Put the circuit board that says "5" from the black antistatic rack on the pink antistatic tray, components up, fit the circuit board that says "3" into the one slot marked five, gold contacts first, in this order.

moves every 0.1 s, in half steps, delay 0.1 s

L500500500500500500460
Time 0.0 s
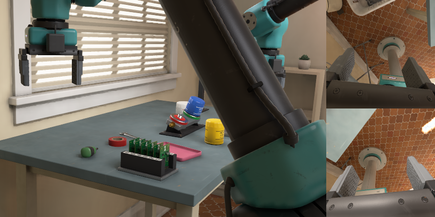C511 R571540539500600499589500546094 L441529462500600500588500547094

L504504506500502500460
L512508518500508500460
L525518536500516500460
L538530556500526500460
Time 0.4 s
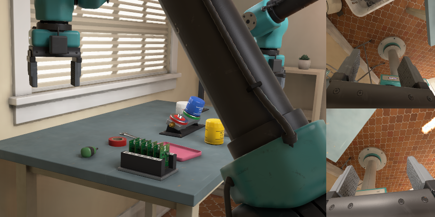C511 R571540539500600499589500546094 L443530465500600500590500543070

L548538568500530500460
L554540575500534500460
L553540577500536500461
L553540577502534501500
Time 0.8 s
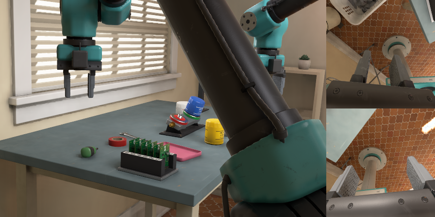C511 R571540539500600499589500546094 L453538480500600499598500521034

L555542578502534501500
L552540574500534500500
L553540577500534500500
L555542578501536498500
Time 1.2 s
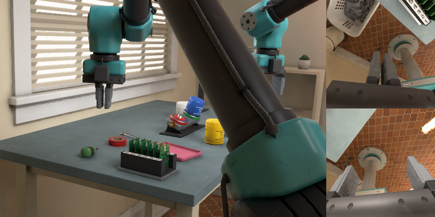C511 R571540539500600499589500546094 L467549499500600499600500491008

L553540577503534499500
L553540577502534501500
L553542577500534500500
L552542574500534500500
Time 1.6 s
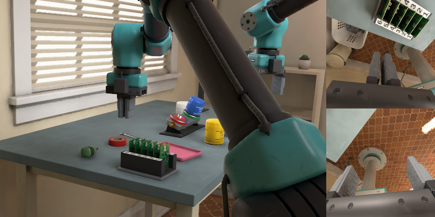C511 R571540539500600499589500546094 L477556514500600500595500468008

L546542563502530501500
L536544551502522501500
L520538531500514500500
L507528514
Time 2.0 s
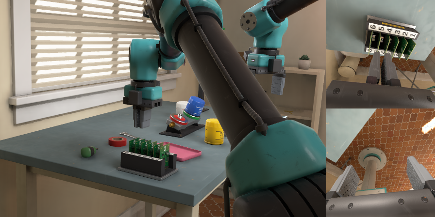C511 R571540539500600499589500546094 L487567527500600499586500449008

L501516503
hold
hold
hold
L496506499
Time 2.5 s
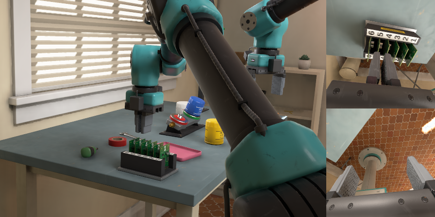C511 R571540539500600499589500546094 L487569528500600500586500449008

L492514499
L490524498500498500500
L492528499
L496528499
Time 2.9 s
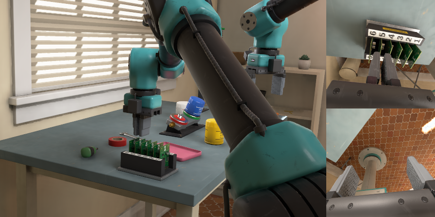C511 R571540539500600499589500546094 L485573527500600500586500450008

L500526500
L500524500
L500516500
L500508500
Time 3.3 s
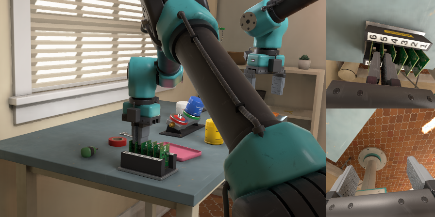C511 R571540539500600499589500546094 L485578527500600500586500450008

hold
hold
L500498500500500500493
hold
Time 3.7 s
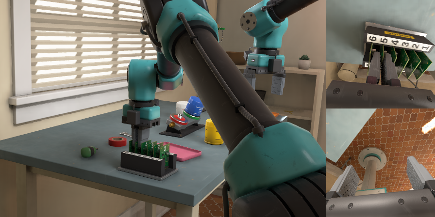C511 R571540539500600499589500546094 L485579527500600500586500450008

hold
hold
hold
hold
L500492500
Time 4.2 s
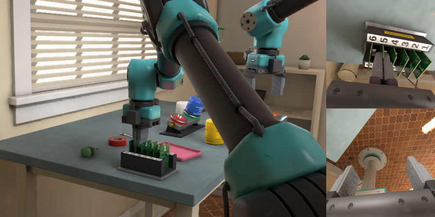C511 R571540539500600499589500546094 L485578527500600500586500450001

L500480500
L500464500
L500452500
L500446500
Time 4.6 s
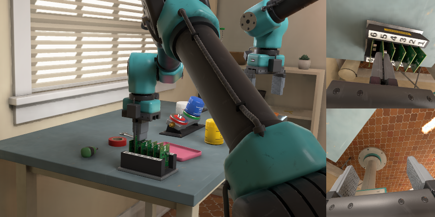C511 R571540539500600499589500546094 L485571527500600500586500450001

L500442500
L500436500
L500438500
L504448506501494496500
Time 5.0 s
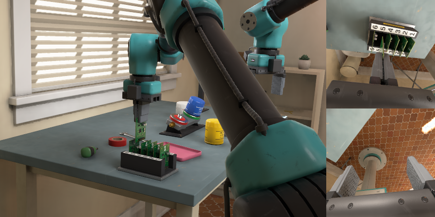C511 R571540539500600499589500546094 L485558527500600500586500450001

L510464513501488492500
L515490521501480487500
L519506529501472486500
L522514532502470484500
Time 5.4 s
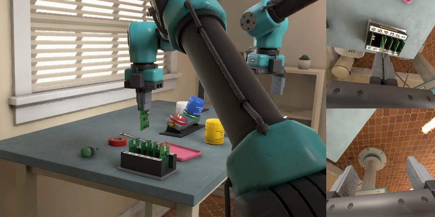C511 R571540539500600499589500546094 L488554532508600501593493463001

L523516535505468483500
L521516534505468483500
L521514534503470482500
L521514534503470482500
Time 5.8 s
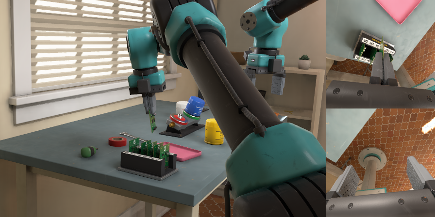C511 R571540539500600499589500546094 L493557539520598507597481486001

L521514534503468482500
L521514534503468482500
L523516535503470482500
L523512535505470483500
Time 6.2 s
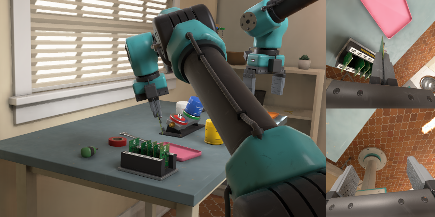C511 R571540539500600499589500546094 L497560546529595514595470506001

L520512536505468483500
L520514536503468482500
L520516536503468482500
L521512534503470482500
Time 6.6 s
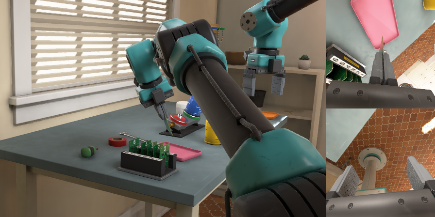C511 R571540539500600499589500546094 L502564554538589526585456529001

L520512536505470481500
L520514536505468481500
L519512533503468482500
L520512536503468482500
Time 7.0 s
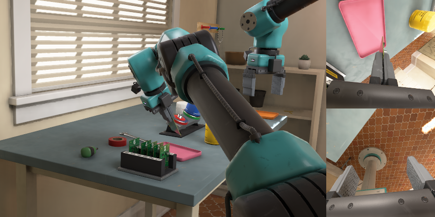C511 R571540539500600499589500546094 L506566561542583536571445544001

L520516536502470484500
L516522530503474486500
L511528521504480489500
L505542510502490494500
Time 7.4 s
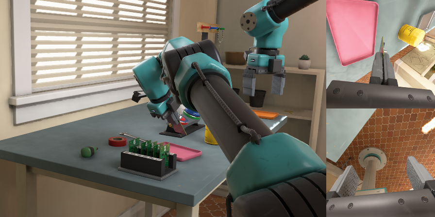C511 R571540539500600499589500546094 L510571568542577548552436557001

L502550505501496498500
L499542502
L500526500
L500512500
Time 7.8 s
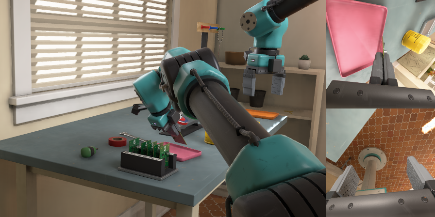C511 R571540539500600499589500546094 L510580569542577549550436558001

L500504500
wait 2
L500500500
L500504500
L500510500
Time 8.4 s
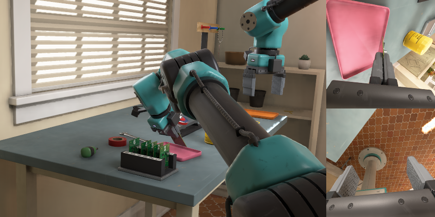C511 R571540539500600499589500546094 L510580569542577549550436558001

L500512500
L500510500
L500510500
L500510500
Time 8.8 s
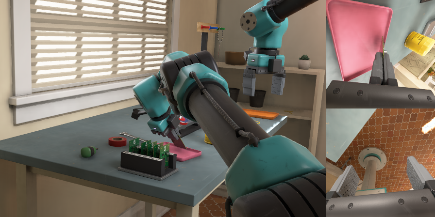C511 R571540539500600499589500546094 L511583569542577549550436558001

L500508500
L500508500
L500508500
L500500500
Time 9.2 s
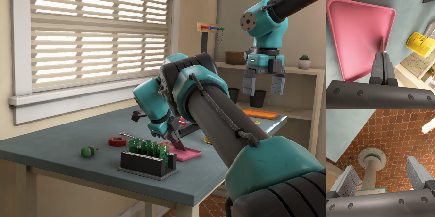C511 R571540539500600499589500546094 L511584569542576549550436558001

hold
hold
hold
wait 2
L500500500500500500521
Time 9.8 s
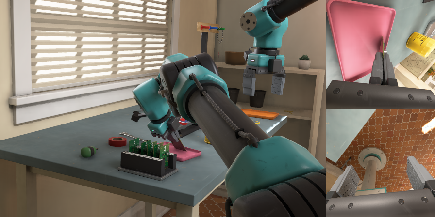C511 R571540539500600499589500546094 L511584569542577549550436558001

hold
L499504497
L497508497
L493510495
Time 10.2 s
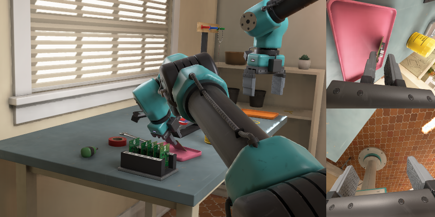C511 R571540539500600499589500546094 L510585569542577549550436558022

L494514493
L494516493
L494516493
L494518493
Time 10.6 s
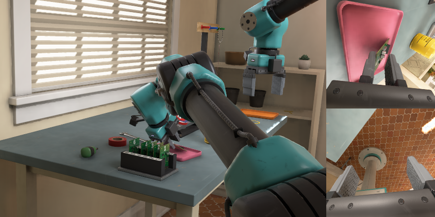C511 R571540539500600499589500546094 L509589567542577549550436558022

L494516493
L493514491
L492508488
L491502490
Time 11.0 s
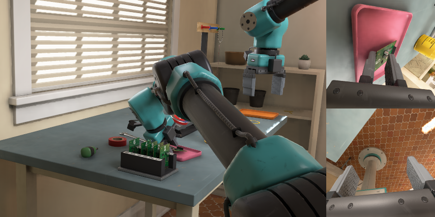C511 R571540539500600499589500546094 L508591566542576549550436558022

L491500490
L494500493
hold
hold
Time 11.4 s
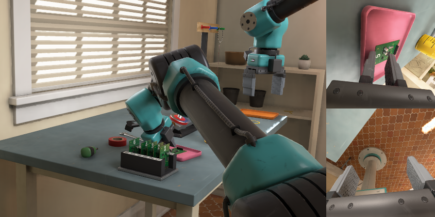C511 R571540539500600499589500546094 L506591564542576549550436558022

hold
L499488497
L496476494
L493456491
L490442487497502501487
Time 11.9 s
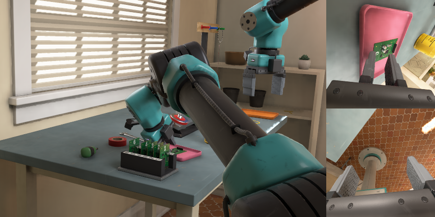C511 R571540539500600499589500546094 L506588563542576549550436558022

L490440483499508504500
L489452479500514506500
L491468473497520512500
L492480471496526516500
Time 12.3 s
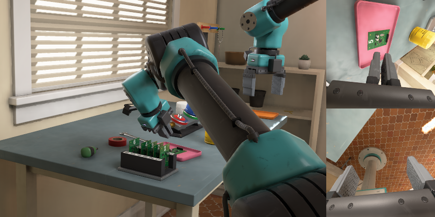C511 R571540539500600499589500546094 L503576559543578545557438554007

L495486470498530516500
L494488467498530516500
L494490467495532517500
L494490467495532517500
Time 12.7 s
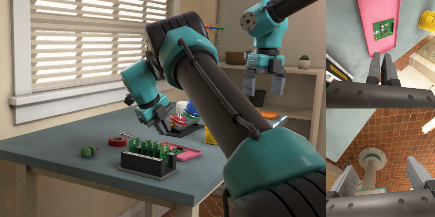C511 R571540539500600499589500546094 L502573553542584536572446543007

L493490469497530518500
L494488467497530518500
L493488469497530518500
L491488468497530518500
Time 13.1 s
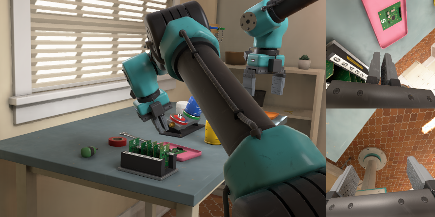C511 R571540539500600499589500546094 L500571545536590523589459522007

L491490468495530517500
L493488469495532517500
L493488469497532518500
L491488468497530518500
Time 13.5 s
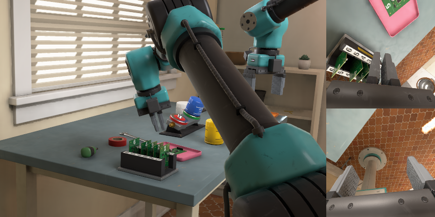C511 R571540539500600499589500546094 L498568539529595514595470504007

L491486468497530518500
L493488469496530516500
L490488470496528516500
L490490470497530518500
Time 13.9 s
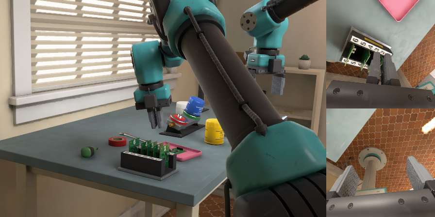C511 R571540539500600499589500546094 L497565532519598507597483482007

L491486468497532518500
L492488471497530518500
L492496476498526516500
L494508478497522512500
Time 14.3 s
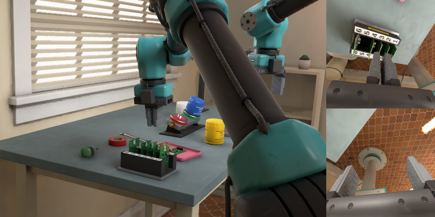C511 R571540539500600499589500546094 L494563525505600501591496458007

L495526485497514507500
L498540493499506504500
L499540497
L498526499
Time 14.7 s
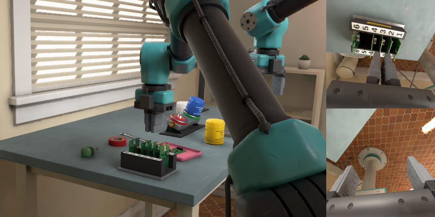C511 R571540539500600499589500546094 L494569522500600500586500449007

hold
hold
L502500501
hold
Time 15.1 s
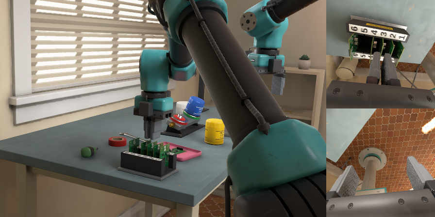C511 R571540539500600499589500546094 L494571522500600500586500450007

L500500500
hold
L500502500
L500506500
L500512500
L500518500
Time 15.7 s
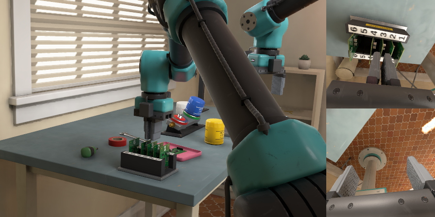C511 R571540539500600499589500546094 L493573522500600500586500450007

L500522500
L500524500
L500520500
L500514500
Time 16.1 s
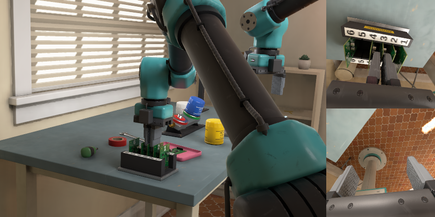C511 R571540539500600499589500546094 L494578522500600500586500450007

hold
L500502500
L498500499500500500493
hold
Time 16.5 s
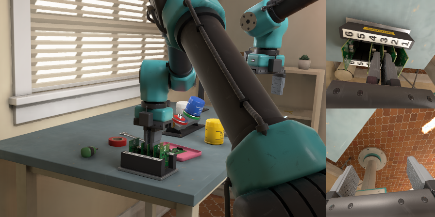C511 R571540539500600499589500546094 L494578522500600500586500450007

L500500500
hold
hold
hold
L500488500
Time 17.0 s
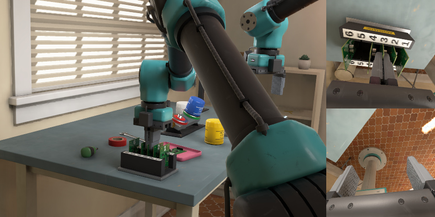C511 R571540539500600499589500546094 L493578522500600500586500450001

L500474500
L500460500
L500450500
L500446500
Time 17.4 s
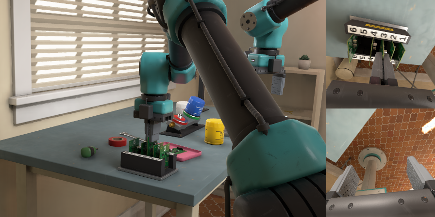C511 R571540539500600499589500546094 L493572522500600500586500450001

L497446501
L486452507
L475460514503500499500
L466484516506500496500
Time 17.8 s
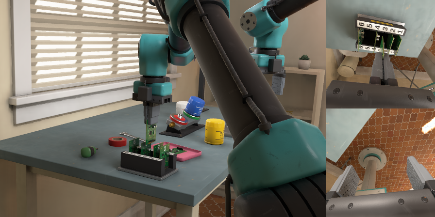C511 R571540539500600499589500546094 L491560523500600500586500450001

L460506519509502495500
L471528514510500495500
L485536505510500497500
L494532500505500498500
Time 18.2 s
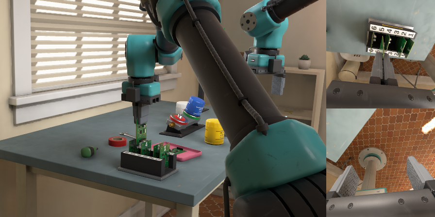C511 R571540539500600499589500546094 L485564526504600507586501449001

L498522499503500497500
L498512499
hold
hold
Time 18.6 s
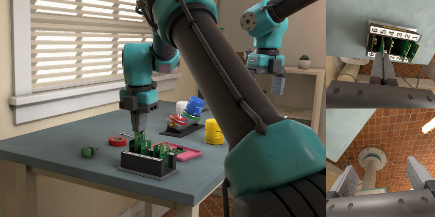C511 R571540539500600499589500546094 L484567526505599509586500449001

hold
L500502500
L502506501
L501510498
L501508498
L498504499
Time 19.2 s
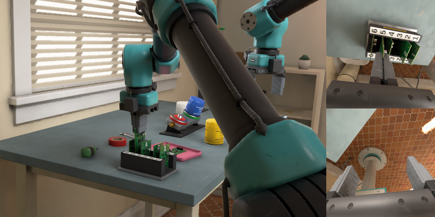C511 R571540539500600499589500546094 L484569526505599509586500449001

L500504500
L500504500497500501500
L501504503494500504500
L502506505491500507500
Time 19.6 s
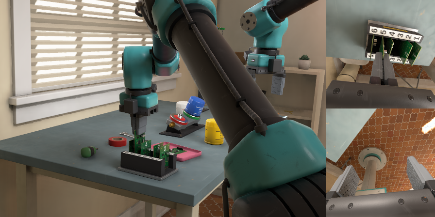C511 R571540539500600499589500546094 L484569526504600507586500449001

L504508506489500506500
L503508503491500505500
L501510503494500504500
L502512501
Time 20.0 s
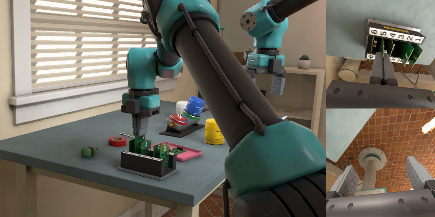C511 R571540539500600499589500546094 L485571527500600501586500449001

L502512501
L500510500
L500512500
L500512500
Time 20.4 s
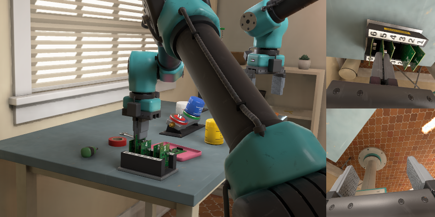C511 R571540539500600499589500546094 L485574527499600500586500449001

L500512500
L500510500
L500510500
L500512500
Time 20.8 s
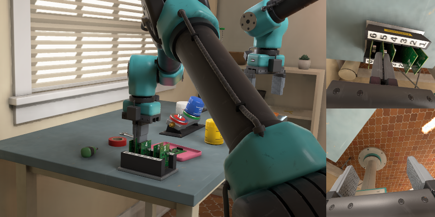C511 R571540539500600499589500546094 L485576527499600500586500449001

L500512500
L500510500
L500508500
hold
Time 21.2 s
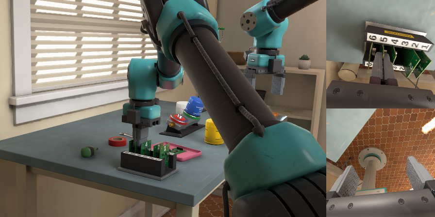C511 R571540539500600499589500546094 L485578527499600500586500449001

hold
L500500500
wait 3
L500500500500500500510
L500500500500500500508
hold
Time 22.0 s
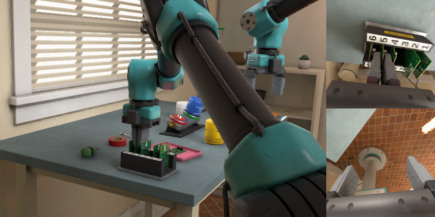C511 R571540539500600499589500546094 L485578527499600500586500449010

hold
hold
L500496500
L500490500
L500478500
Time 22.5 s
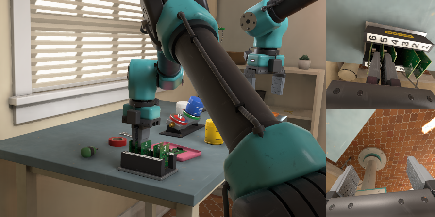C511 R571540539500600499589500546094 L485578527499600500586500449007

L500466500500500500540
L500454500500500500540
L500446500500500500540
L500436500500500500540
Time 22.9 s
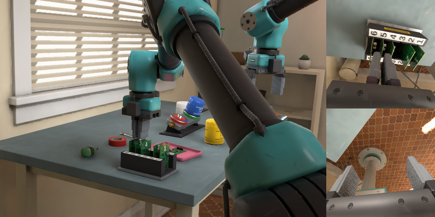C511 R571540539500600499589500546094 L485571527499600500586500449007

L500430500500500500540
L500428500500500500540
L500430500500500500533
L500452500
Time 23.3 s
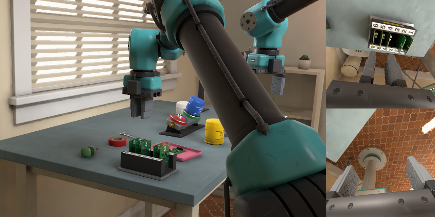C511 R571540539500600499589500546094 L485556527499600500586501449026

L500470500
L500486500
hold
hold
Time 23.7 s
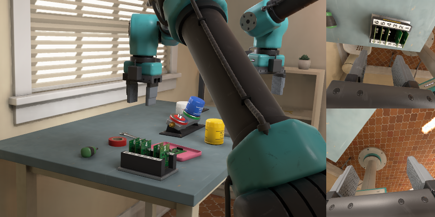C511 R571540539500600499589500546094 L485548527499600500586501449050

L500500500
hold
hold
hold
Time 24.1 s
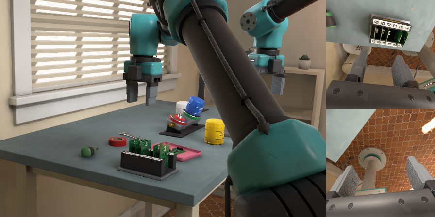C511 R571540539500600499589500546094 L485548527499600500586501449050

hold
hold
hold
hold
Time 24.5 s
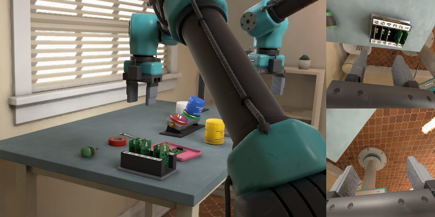C511 R571540539500600499589500546094 L485548527499600500586501449050

done
